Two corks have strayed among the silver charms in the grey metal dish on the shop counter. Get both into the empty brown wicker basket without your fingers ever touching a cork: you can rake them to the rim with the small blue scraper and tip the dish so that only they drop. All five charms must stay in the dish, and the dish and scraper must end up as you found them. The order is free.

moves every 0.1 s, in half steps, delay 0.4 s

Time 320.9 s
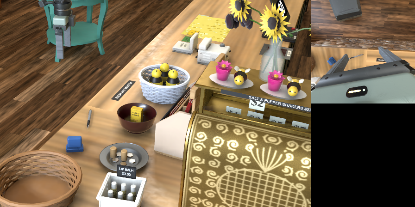C529 R424690681500600500505500600110e400623674

hold
R500504500
R500512500e500512500
R500524500e500526500
R500538500e500536500
R500550500e500544500
R500558500e500544500
R500558500e500544500
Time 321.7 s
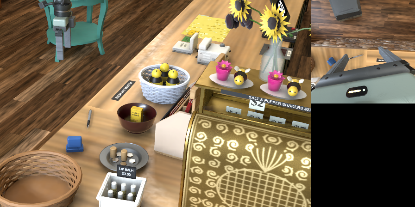C529 R424692681500600500505500600110e400624674

R500558500e500544500
R500556500e500544500
R500558500e500544500
R500556500e500544500
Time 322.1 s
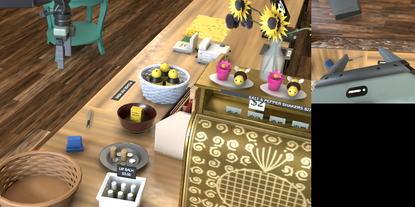C529 R424701681500600500505500600110e400633674

R500558500e500544500
R500556500e500544500
R500558500e500544500
R500556500e500544500
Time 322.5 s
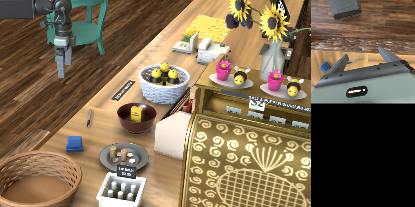C529 R424711681500600500505500600110e400643674

R500556500e500544500
R500550500e500544500
R500538500e500538500
R500522500e500522500
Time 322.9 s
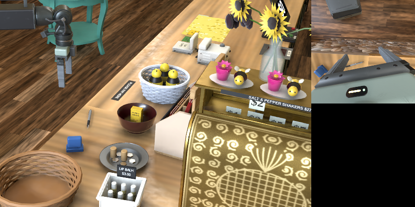C529 R424721681500600500505500600110e400653674

hold
hold
hold
hold
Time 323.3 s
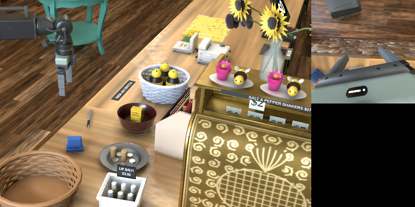C529 R424730681500600500505500600110e400663674

R507498488499500496460
R516498472499498490460
R532498446499496482460
R547496423499494475500
R553490415499494471472
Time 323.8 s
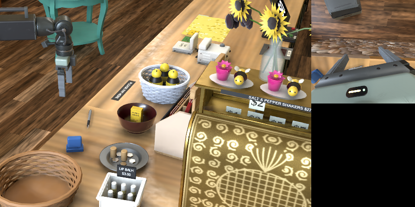C529 R424731681500600500505500600110e400663674

R553486413499494469500
R553482415499492469500
R553478415501492468500
R551474413501494468500
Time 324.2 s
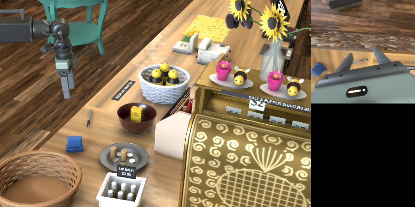C529 R431730670512599500502500600070e398663665

R544472413499494471500
R529476410499492477500
R511482407500492485500
R495490403500492492500
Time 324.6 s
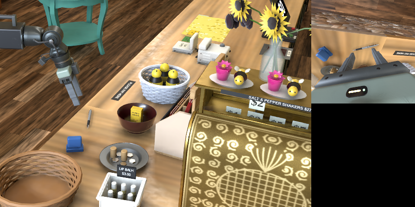C529 R442727651534594502497499600062e395663649

R487496404499492496500
R483500405499494498500
R482500409500494500500
R487500431500494500500
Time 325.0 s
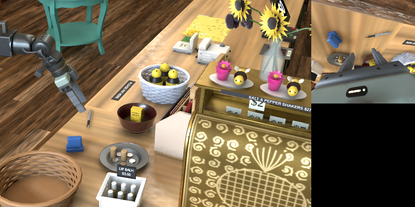C529 R449722632549587504491500600062e391663631

R493500458
R497502482
hold
R500500500
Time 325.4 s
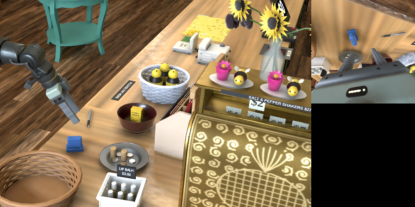C529 R445721611550586508485500599062e388663612

hold
R500500500
R500508500e502508501
R500524500e502524501
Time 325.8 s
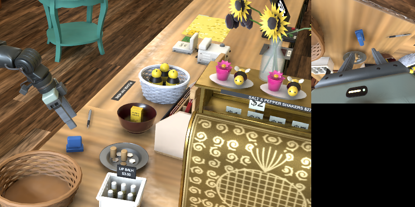C529 R444721605550586508484500599062e387664607

R500542500e502538501
R500552500e506544500
R500558500e509544501
R500556500e509544501
R500552500e502544501
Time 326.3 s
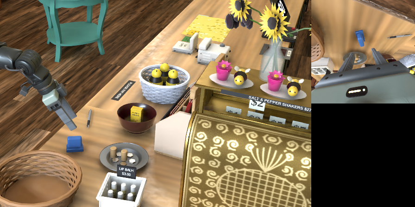C529 R444724605550586508484500599062e387666607

R498542501e494544500
R500526500e492530500
R500508500
hold
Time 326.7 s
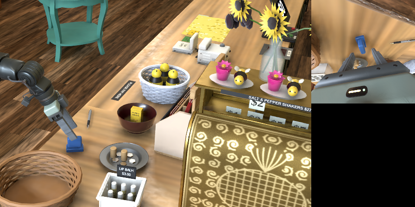C529 R444734605548587508484500599062e388676607

hold
hold
R500500500500500500460
R501500498501498502460
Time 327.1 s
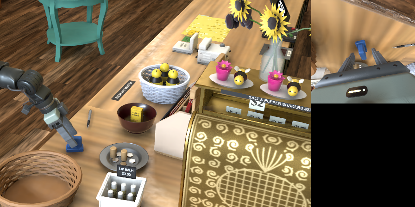C529 R444740605550586508484500599062e387682607

R503502495499496502460
hold
R500500500500498500500
R498498501500498500460
R500500500500500500478
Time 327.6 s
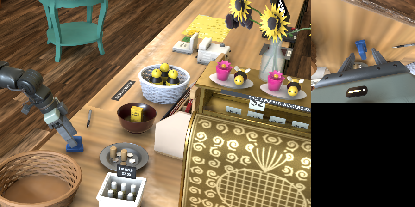C529 R445740605549587509483500599062e388682606

R500500500
hold
hold
hold
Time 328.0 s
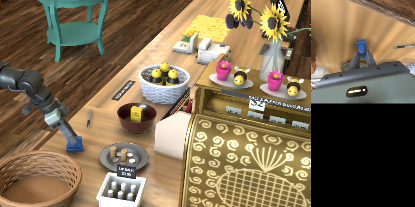C529 R445740605549587509482500598022e388682606

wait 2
R500494500
R500484500e500484500
R500474500e500474500
R500472500e500474500
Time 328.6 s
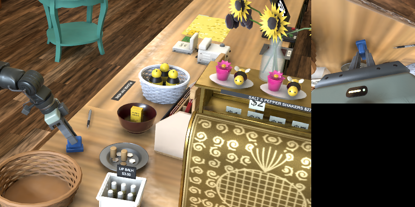C529 R445741605549587509482500598019e388682606

R500482500e500484500
hold
hold
R506496498501498496500
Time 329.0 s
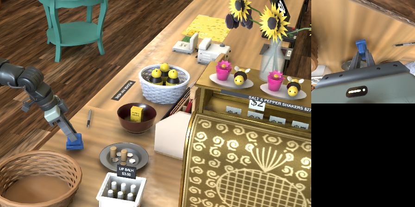C529 R445736605549587509482500598019e388678606

R514486498503496489500
R528472496506492479500
R541460491508488470500
R560458490506484471500
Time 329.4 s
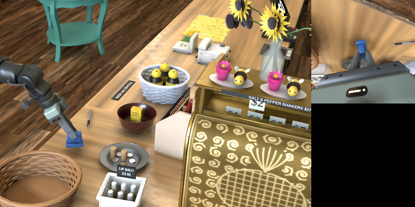C529 R445735605549587509482500598019e388677606

R579464490506480477500
R593478490504478486500
R601490490502478493500
R604500491500478500500
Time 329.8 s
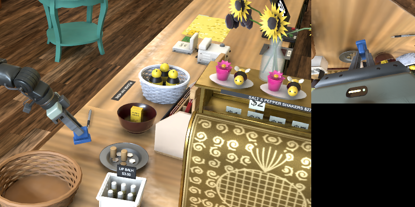C529 R454728603563576518473500596019e389677599

R598504493499478502500
R574504494499484502500
R542502495498490501500
R516500499
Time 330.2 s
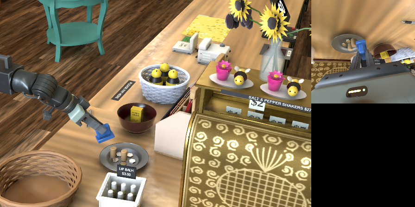C529 R473725601563572529459500591019e403677592

hold
R500498500
hold
hold
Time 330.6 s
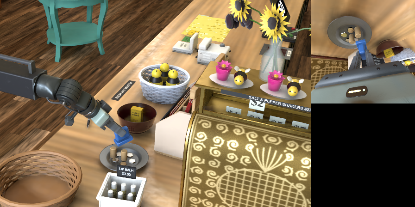C529 R486726600559573535449500586019e423677585

R500500500
R501500502500496500500
R504500505502490501500
R506508506499488504500
R508522506493494512500
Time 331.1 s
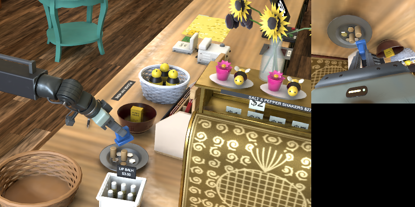C529 R487726600559573534449500586019e424677585

R508532506489498518500
R506536505486500521500
R506530498487500519500
R508520493490500514500
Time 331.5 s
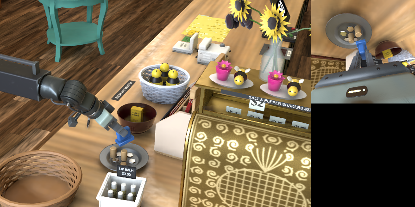C529 R488727601555575537444500583019e427677584

R509514487492500509500
R508510485495500506500
R508506485497500505500
R510506484497500505500
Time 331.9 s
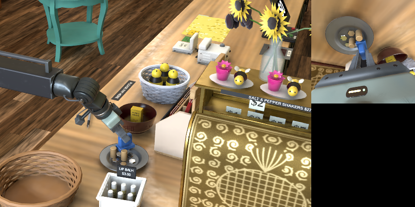C529 R489734602543585530444499583019e436677588

R509504489497500503500
R508502491
R506500492
R505500490500500500500
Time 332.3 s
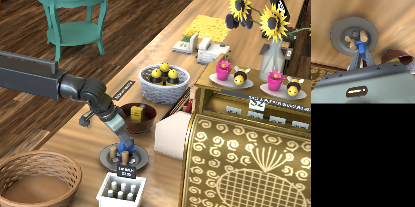C529 R491736598539588527444499583019e441677587

R503496491503500497500
R500488492506500492500
R497480490509500487500
R497480490509500487500
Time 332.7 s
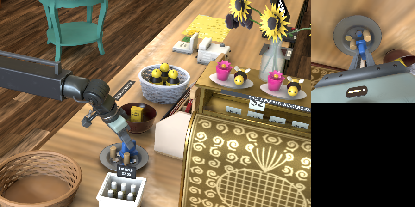C529 R493737596538589526444500583019e443677586

R500482487509500487500
R503484482507500489500
R507490481
R511494482
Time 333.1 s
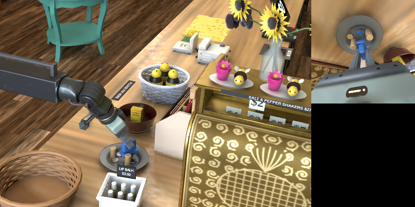C529 R493734594544585530444500583019e441677582

R510498484
R505498490
R497502505
R490506522499500502500
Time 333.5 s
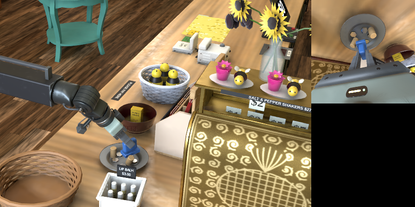C529 R494731591549581534444499583019e438677577

R488510529495500506500
R491516526493500511500
R497518518491500513500
R502518508491500513500
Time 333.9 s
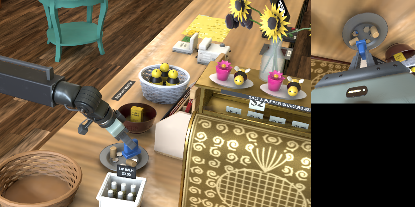C529 R494732590548581533444499583019e439677575

R505512496493500511500
R507506489495500506500
R505502488
hold
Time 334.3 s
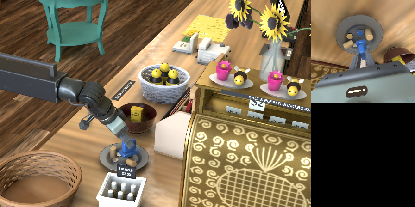C529 R493735595541587528444499583019e442677583

R501500498500500500500
R500500500
hold
R499500498
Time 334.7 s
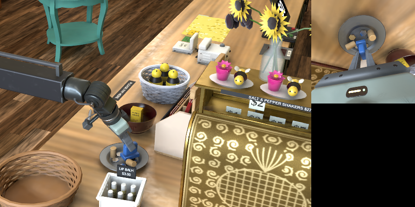C529 R494736593538588526444500583019e445677583

R500498492501500498500
R500496487503500495500
R502492487505500494500
R504490486504500493500
R506490486504500493500
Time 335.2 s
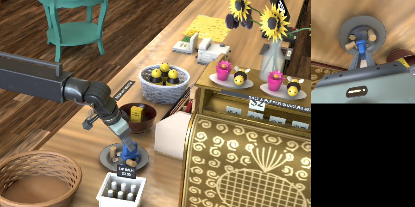C529 R494736593538588526444500583019e445677582

R506492486
R509498487
R507500489
R506502494499500502500
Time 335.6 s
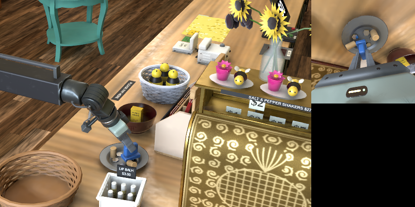C529 R495735590543586529444500583019e443677578

R503502497
R502502499
R499500502
R495500510498500501500
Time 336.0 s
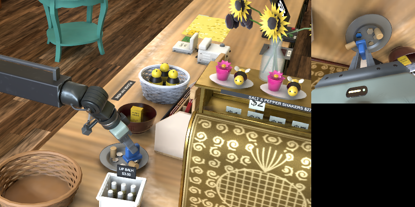C529 R497734587543585529444500583019e445677575

R493502517499502502500
R493502523499506502500
R494502523499514502500
R500500515499526502500
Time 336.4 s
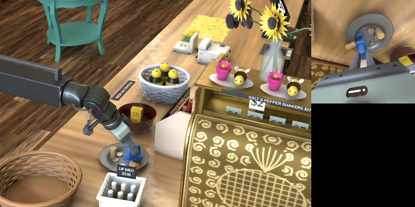C529 R497735587542586529444500583019e445677575

R508500506500532500500
R509500501500536500500
R506500498500536500500
R504498499500536500500
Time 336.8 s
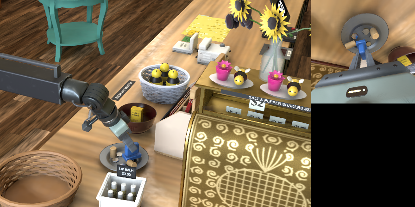C529 R496735591543587526448500586019e443677581

R502498499500536500500
R498500499500536500500
R495500497500536500500
R493500496498536501500
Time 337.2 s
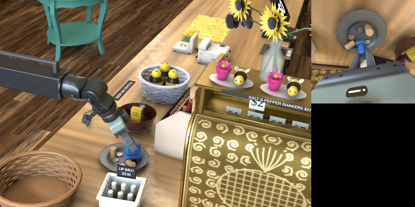C529 R497736592547587514472500596019e441677589

R489500497498536501500
R487500498500536500500
R485500498500534500500
R487500500500526500500
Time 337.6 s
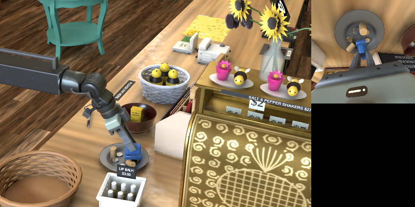C529 R497736591549587499503499600019e439677599

R489500499500518500500
R494500500
hold
hold
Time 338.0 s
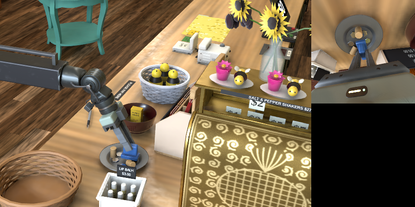C529 R494736591548587487526500597019e438677604

R490498501500502500500
R478496505499502498500
R475490508498500492500
R477484507495500489500
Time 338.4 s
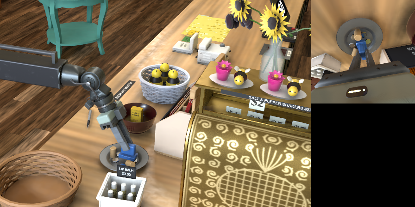C529 R493736591546587484534500594019e437677606

R477482507495500489500
R480484508496500489500
R481486508497500490500
R483490507498500492500
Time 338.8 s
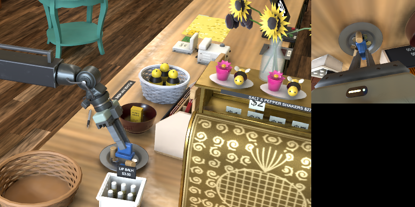C529 R489734592549585482534500594019e430677609

R490492503
hold
R509502495501500502500
R519506494501500504500
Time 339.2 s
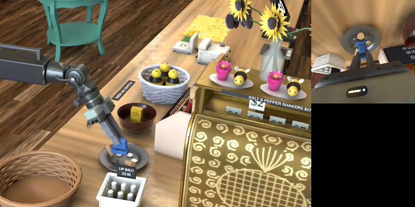C529 R485732593555581480534500594019e423677611

R527512492502500508500
R530518489504500511500
R526522490507500515500
R517522495507500517500
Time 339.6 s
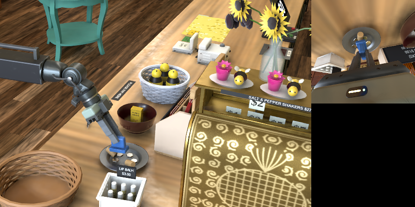C529 R484731593556580479534500594019e422677612

R504516499505500515500
R494508502
R487500504
R483498505
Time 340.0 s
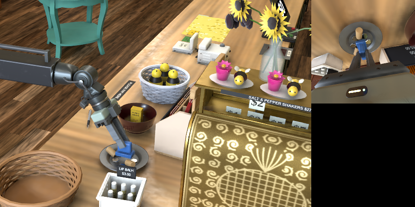C529 R491735591548586483534500594019e435677607

R481496506499500498500
R481494508499500496500
R483492507499500496500
R487494504
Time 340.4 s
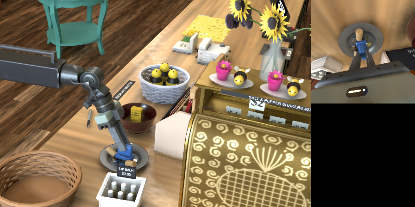C529 R490737592544589484534500594019e436677607

R492498502499500498500
R496498501
hold
hold
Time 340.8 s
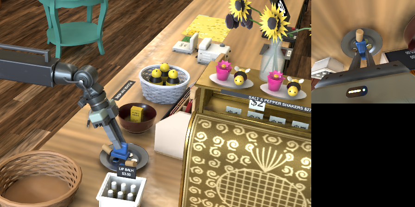C529 R485736593546587483534500594019e430677609

R502498499499500498500
R506494498498500494500
R508484498496500487500
R504472499492500480500
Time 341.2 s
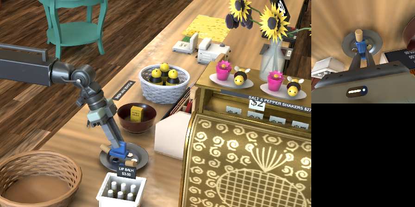C529 R485735593546587483534500594019e429677609

R496464501490500476500
R491462505492500475500
R492476502495500485500
hold
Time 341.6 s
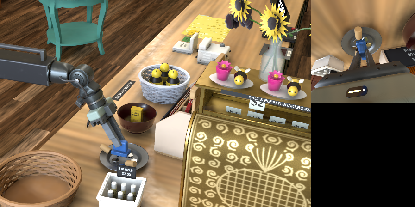C529 R486732593554582480535500594019e425677611

R502498499499500498500
hold
R500500500
R504502501498496501500
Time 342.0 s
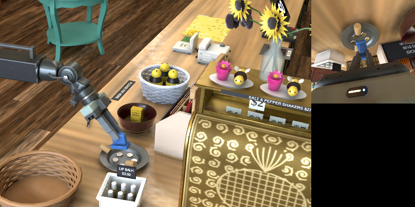C529 R484727594563575477534500594019e418677613

R508504500499490502500
R515508502500480506500
R520510502500472508500
R520510502500468508500
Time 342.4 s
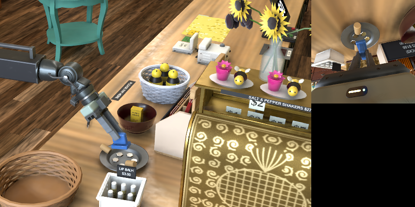C529 R485727594563574477533500594019e418677613

R517510501499468509500
R515510502499468509500
R511512503499468509500
R508512500499468509500
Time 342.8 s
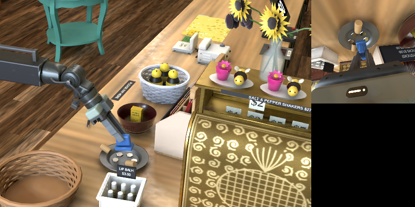C529 R488729594563577487518502598019e421677609

R506510498499468509500
R504510499500468508500
R501510496500470508500
R500510494499470509500
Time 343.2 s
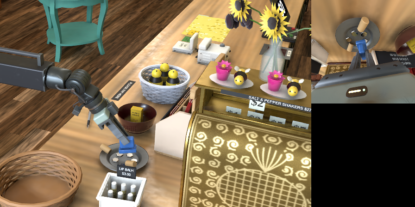C529 R491731594559581501494503600019e427677600

R498510494499468509500
R495510491499468511500
R492510488499470509500
R493506490500476506500
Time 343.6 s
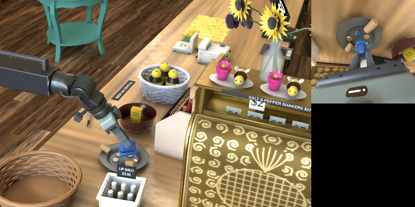C529 R492734593551585515467503594019e434677590

R496504493499482504500
R501502489499490504500
R507502488
R510500484
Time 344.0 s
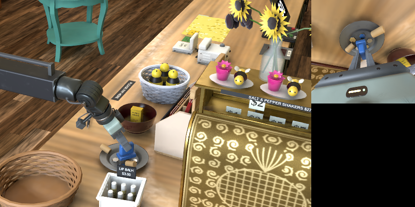C529 R491736592542587524449501586019e439677584

R508500485
R508496485501500498500
R509496487501500496500
R507496488501500496500
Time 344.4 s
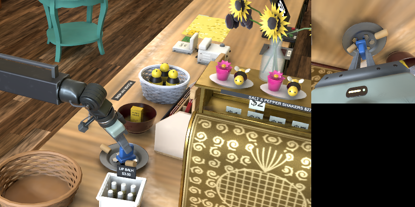C529 R492737589538589527443500582019e443677579

R507496489
R505496490501502498500
R504498493
hold
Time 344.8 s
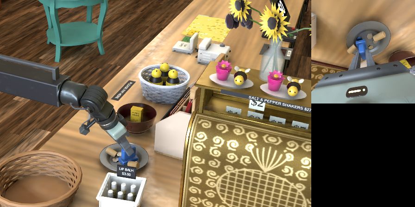C529 R493736586540588527443500582019e443677576

hold
hold
R492492502503500497500
R482486503508502491500
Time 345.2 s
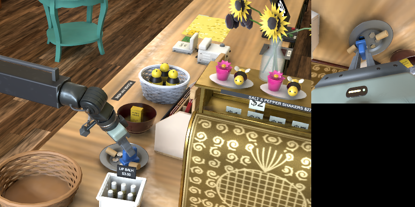C529 R494736584541587527444500583019e443677574

R472470504513504481500
R463458507517506474500
R450452513516510472500
R436456518514514477500
R423474528509516487500
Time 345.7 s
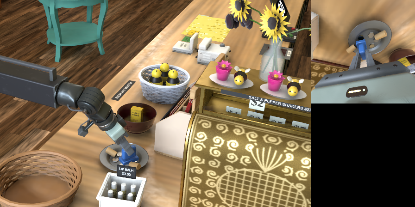C529 R493734585544585529445500583019e440677574

R411490538503520495500
R406502541501522502500
R406510541498522507500
R410522540495522512500
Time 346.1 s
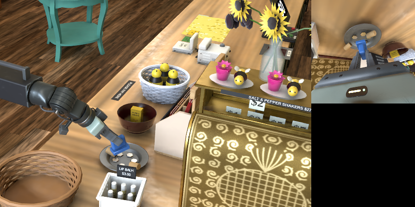C529 R482725587561571534451500587019e418677574

R416530540495522518500
R431540536494518527500
R451544525493514531500
R470534518495508525500
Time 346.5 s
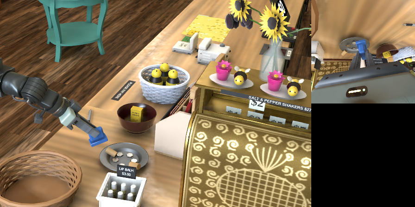C529 R460725597566572522468500595019e390677593

R483520512496504516500
R491510505499502509500
hold
hold
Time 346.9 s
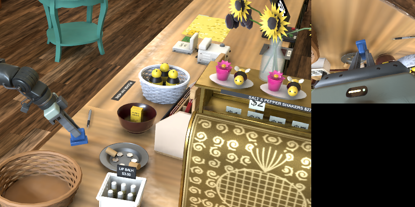C529 R447732603556582512480500598019e386677603

hold
R500504500
R500516500e500516500
R500526500e500526500
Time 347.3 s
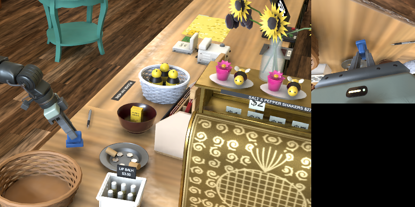C529 R445735605549586509482500598019e388677606

R500526500e500528500
R500516500e500516500
hold
hold
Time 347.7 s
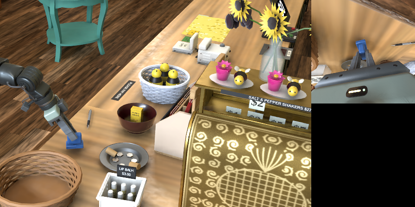C529 R445737605549586509482500598019e388679606

hold
R500498500500500500525
hold
hold
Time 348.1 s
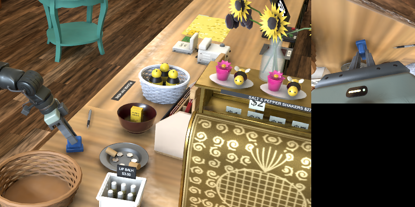C529 R445740605549586509482500598019e388683606

hold
hold
hold
hold
hold
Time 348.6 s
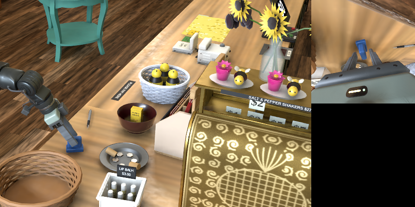C529 R445740605549586509482500598044e388682606

R500490500502502493500
R500478500503502482500
R500462500502500472500
R504452501500500466500
R523454507491498469500
R544462514479496473500
R557468514471496480500
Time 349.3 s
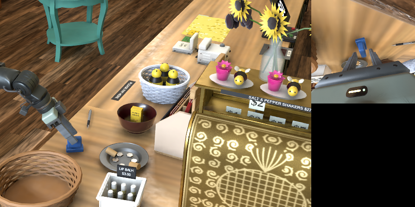C529 R445737605557582510482500598044e384682605

R558472511466496483500
R555474508465498488500
R550474507464500490500
R544474507464500492500
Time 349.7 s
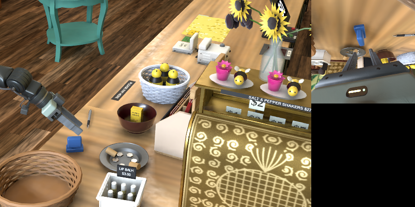C529 R453728607574568502481517597044e379682612

R541474504462502493500
R536474501463502495500
R534474500464504499500
R529474499463506501500
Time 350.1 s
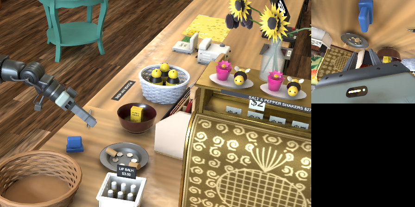C529 R463723608578561487482541589044e385682620

R525474499463506503500
R518474499464506505500
R516474499463506507500
R512474498463508509500
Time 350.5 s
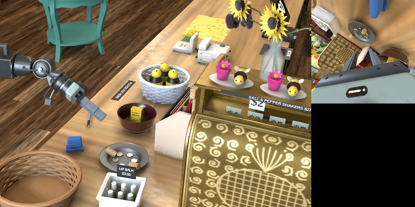C529 R471718609579552467485567573044e394682632

R510474497466510511500
R506474500466510511500
R502476501468510512500
R501482502476508510500
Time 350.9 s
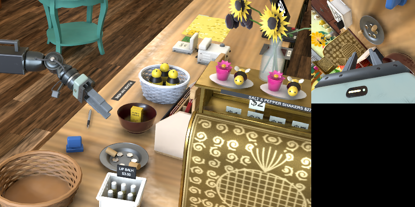C529 R475713609575546452484582555044e399682639

R500488500485506507500
hold
R500498500498500501500
hold
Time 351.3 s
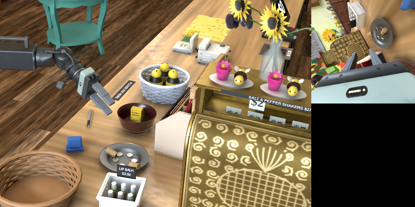C529 R476708609568538437480592535044e405682648

hold
R500502500
R500512500e501512502
R500526500e501528502
R500542500e502538499
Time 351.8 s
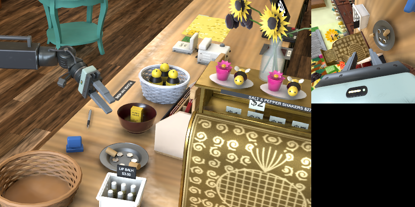C529 R476707609566537434479593531044e407682651

R500552500e502544499
R499558498e504544499
R500554500e504544499
R500550500e502544501
R500546500e501544502
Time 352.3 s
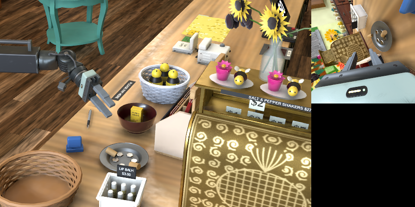C529 R476712609566537434479593531044e407688651

R500548500e501544502
R498550501e502544501
R500548500e501544502
R500548500e502544501
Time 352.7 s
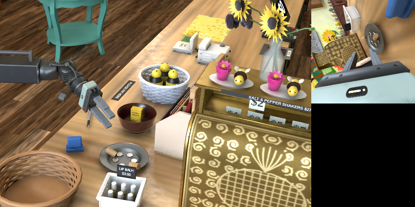C529 R476723609565538435478592532044e407698650

R500544500e501544502
R500532500e499540502
R500516500e501522502
hold
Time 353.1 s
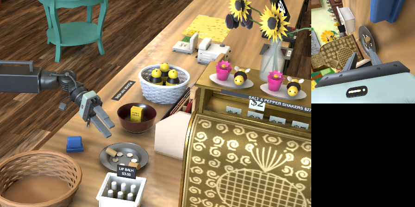C529 R476733609565538435478592532044e407708650

hold
hold
hold
R500502500
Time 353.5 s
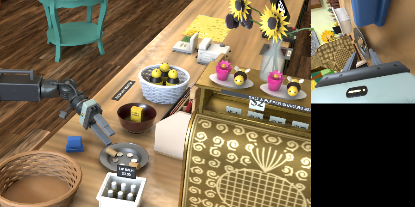C529 R476740609566537434479593531044e407716651

R500504500
R500506500
R500508500e501508502
R500508500e501510502
R500510500e501510502
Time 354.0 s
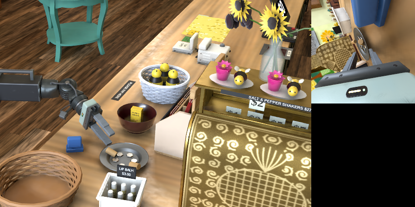C529 R476740609566537434479593531044e407715651

R500508500e501508502
R500508500e501508502
R500498500e500498500
hold
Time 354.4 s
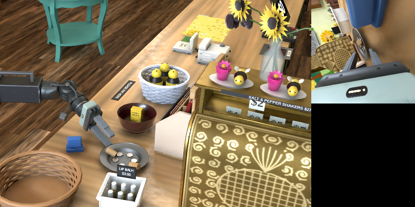C529 R476742609566537434479593531044e407717651

R500500500
hold
hold
R505500494
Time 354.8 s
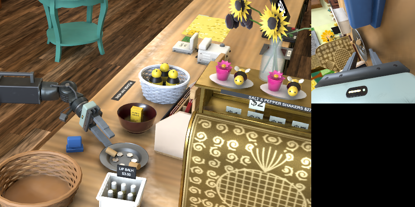C529 R476742609566536434479593530044e407718651

R511500488
R516500483
R519500480498500501500
R517500482
R514500485
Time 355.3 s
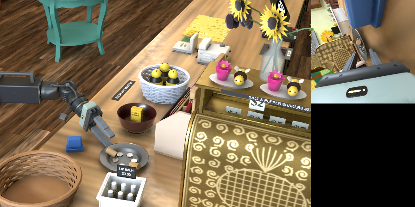C529 R476742608566537434479593531044e407718650

hold
hold
hold
R500500500500500500460
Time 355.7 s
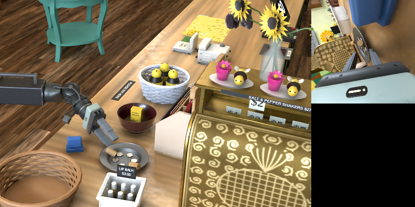C529 R480742604566537434478593530044e411718647

R500500500500500500460
R500500500500500500460
hold
R500498500500500500482
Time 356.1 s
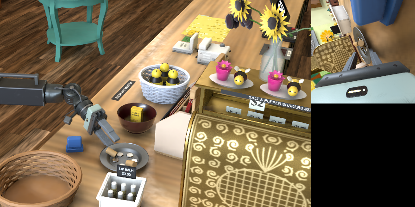C529 R481742603566537434478593530044e412718646

hold
hold
hold
hold
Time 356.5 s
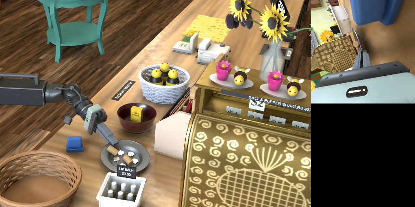C529 R481743603566537434478593530004e412718646

hold
hold
R498494501
hold
R500496500499500498500
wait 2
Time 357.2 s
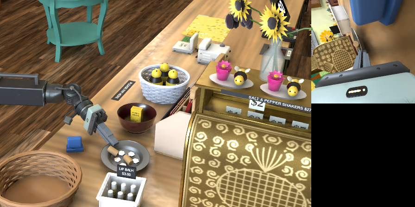C529 R481743603565537434478593531004e412718646

R498490501
R498478501e499482502
R500462500e501468502
R500448500e499458502
R499438498498500499500e497456503
R498440501e497456503
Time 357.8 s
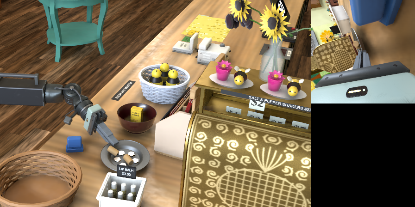C529 R481742603566537434478593531004e412716646

R500446500e499456502
R500448500e501456502
R499446498e498456501
R498448501e498456501
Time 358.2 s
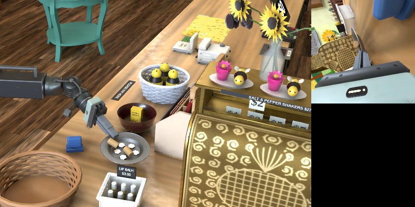C529 R481733603566536434479593530004e412709646

R500458500e502456499
R500472500e502468499
hold
hold
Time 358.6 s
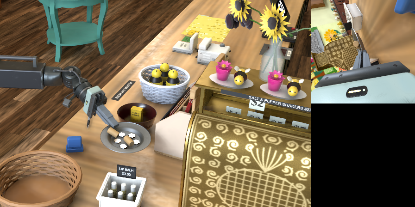C529 R481722603566535434480593529004e412699647

hold
hold
R496494495498502499500
R492488488495502497500
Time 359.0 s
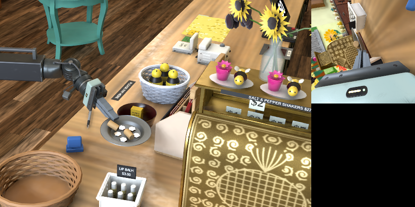C529 R481717603566537434479593530004e412692646

R487478477492504494500
R479472467489508493500
R464472452489514493500
R451476442489516493500
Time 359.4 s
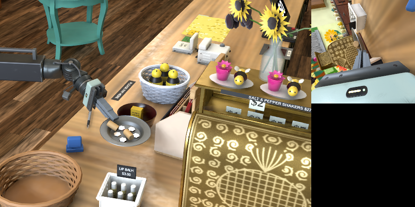C529 R480717603565536433479593530004e412692646

R441484437493518496500
R437492438498520499500
R436494440500520500500
R434494441500518500500
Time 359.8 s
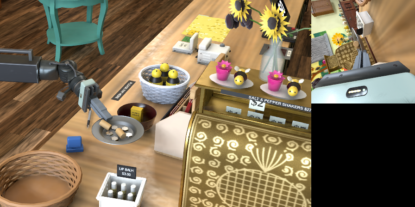C529 R474712594561529426485596525004e409692643

R432496441499518498500
R433496445498520499500
R444496454498518501500
R456498465498512501500
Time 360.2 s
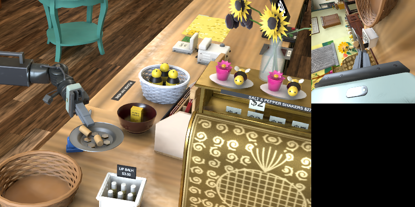C529 R460711580551527418489596525004e403693637

R470496476498508501500
R481496485499506498500
R492496494501502489500
R496494499505500482500
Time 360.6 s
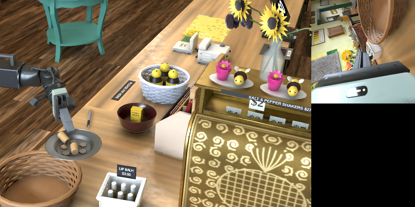C529 R447711570540527412493596527004e396692631

R496492501509500474500
R498490499510500470500
R498488499511500469500
R498486499511500467500
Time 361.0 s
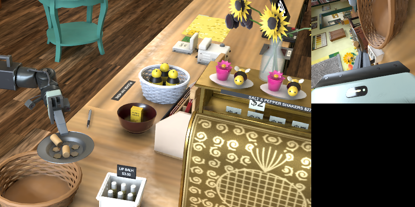C529 R443711567539526412500596529004e393693628

R496486499511500467500
R496486499509500468500
R496484499509500468500
R496482499509500468500
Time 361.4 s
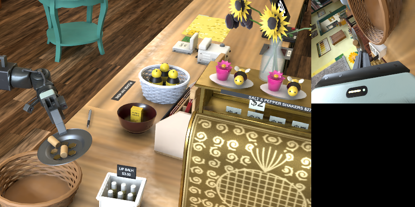C529 R443709567544525414519591536004e390693627

R496482499511500467500
R496480499511500467500
R496478499509500468500
R497478497509500468500
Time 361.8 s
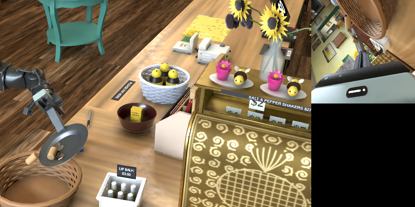C529 R442706566550521416543578545004e384692626

R497480497510500470500
R498482499509500474500
R496488501504500484500
R498492501
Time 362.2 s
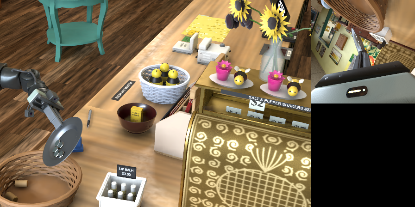C529 R441703566554516417558564550004e381692625

hold
hold
R506500506497498503500
R515502514495496510500
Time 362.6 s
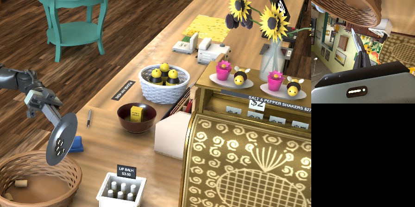C529 R441701566556512418567551554004e379692625

R529508527491492517500
R540512536487490527500
R544516541485488532500
R544516541485488532500
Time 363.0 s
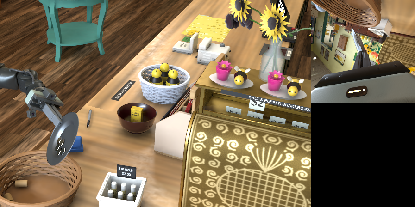C529 R442701567557513419565553554004e379692625

R541512540484488530500
R540512540484488528500
R537510539482488529500
R538510536482488529500
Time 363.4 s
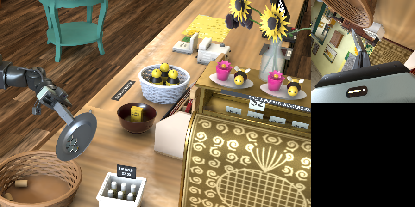C529 R451704575560518422548570553004e385692629

R538508536482488529500
R536508537480490529500
R536506537479490527500
R538506536481488527500
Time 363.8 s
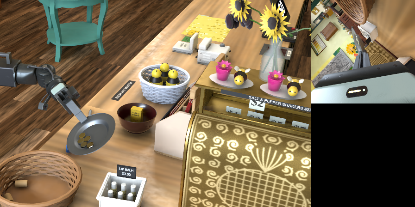C529 R460708584562523425523586545004e394692635

R543514543485486526500
R548520554489484526500
R546524553496484520500
R537524545502486512500
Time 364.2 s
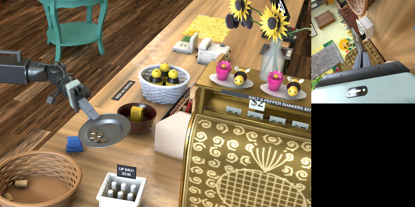C529 R468710591563526426503594535004e400692640

R525516534502492508500
R515508521501496504500
R507502508
R501498502
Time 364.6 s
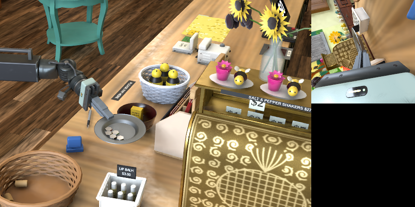C529 R478716603566534433481594530004e409692646

hold
hold
hold
R500506500e498508499
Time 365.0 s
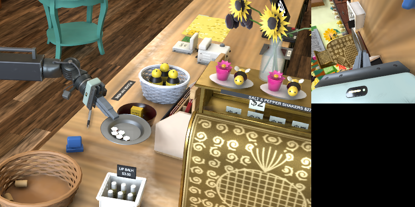C529 R480717606567537435479593530004e411692648

R500520500e498522499
R500534500e498536499
R498546501e499542498
R498556501e501544498
R500554500e501544498
R500548500e501544498
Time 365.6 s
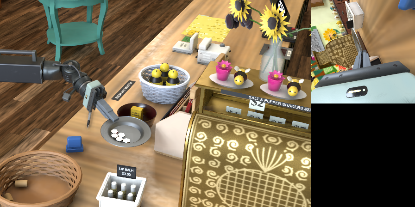C529 R480720606567536435479593530004e411695648

R500546500e499544498
R500546500e499544498
R500542500e498544499
R498532501e496544501
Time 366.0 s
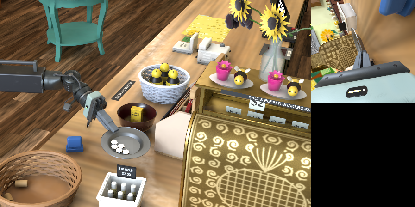C529 R480732606566538435477592531004e411705648

R498518501
hold
hold
hold
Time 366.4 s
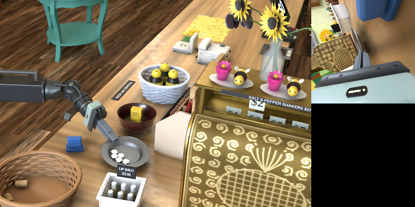C529 R480741606566537435478593531004e411715648

hold
R500496500500500500540
hold
hold
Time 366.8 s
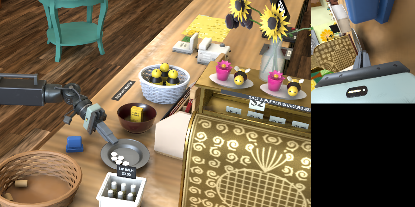C529 R480743606567536435479593530004e411719648

hold
hold
hold
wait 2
R487502512
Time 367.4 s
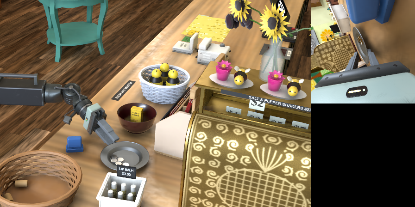C529 R480743606567536435479593530043e411719648

R475504522503498503500
R474504525
R481504519
R490504509
hold
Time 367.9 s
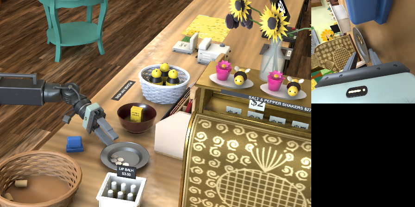C529 R479743607567536435479593530043e410719649

R499504502
hold
hold
R499494502e501492502
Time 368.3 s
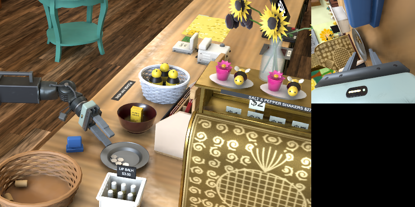C529 R475743610567537436478593530043e406718651

R499480502e501476502
R500462500e500464500
R499448498e500456500
R499442498e499454502
R500446500e501456502
R502450499e502456501
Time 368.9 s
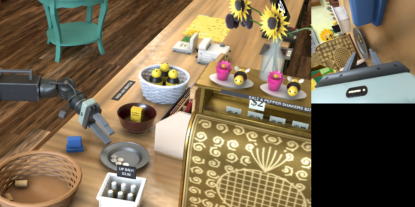C529 R475738611567537436478593530044e406713652

R500456500e502456499
R500468500e504460499
R500484500e502480499
hold
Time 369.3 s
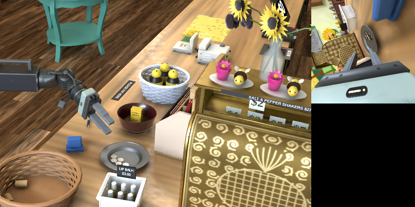C529 R475729610567536435479593530044e406706652

hold
hold
hold
hold
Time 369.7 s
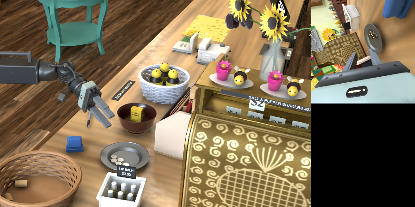C529 R475723610567537436478593531044e406698651

hold
hold
hold
hold
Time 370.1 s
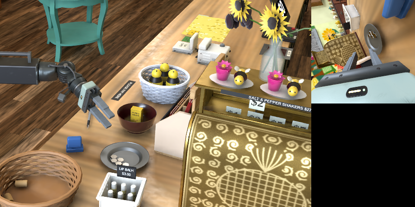C529 R475723610567537436478593531044e406698651

hold
hold
hold
hold
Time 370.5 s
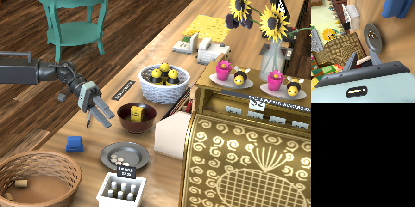C529 R475723610567537436478593531044e406698651

done
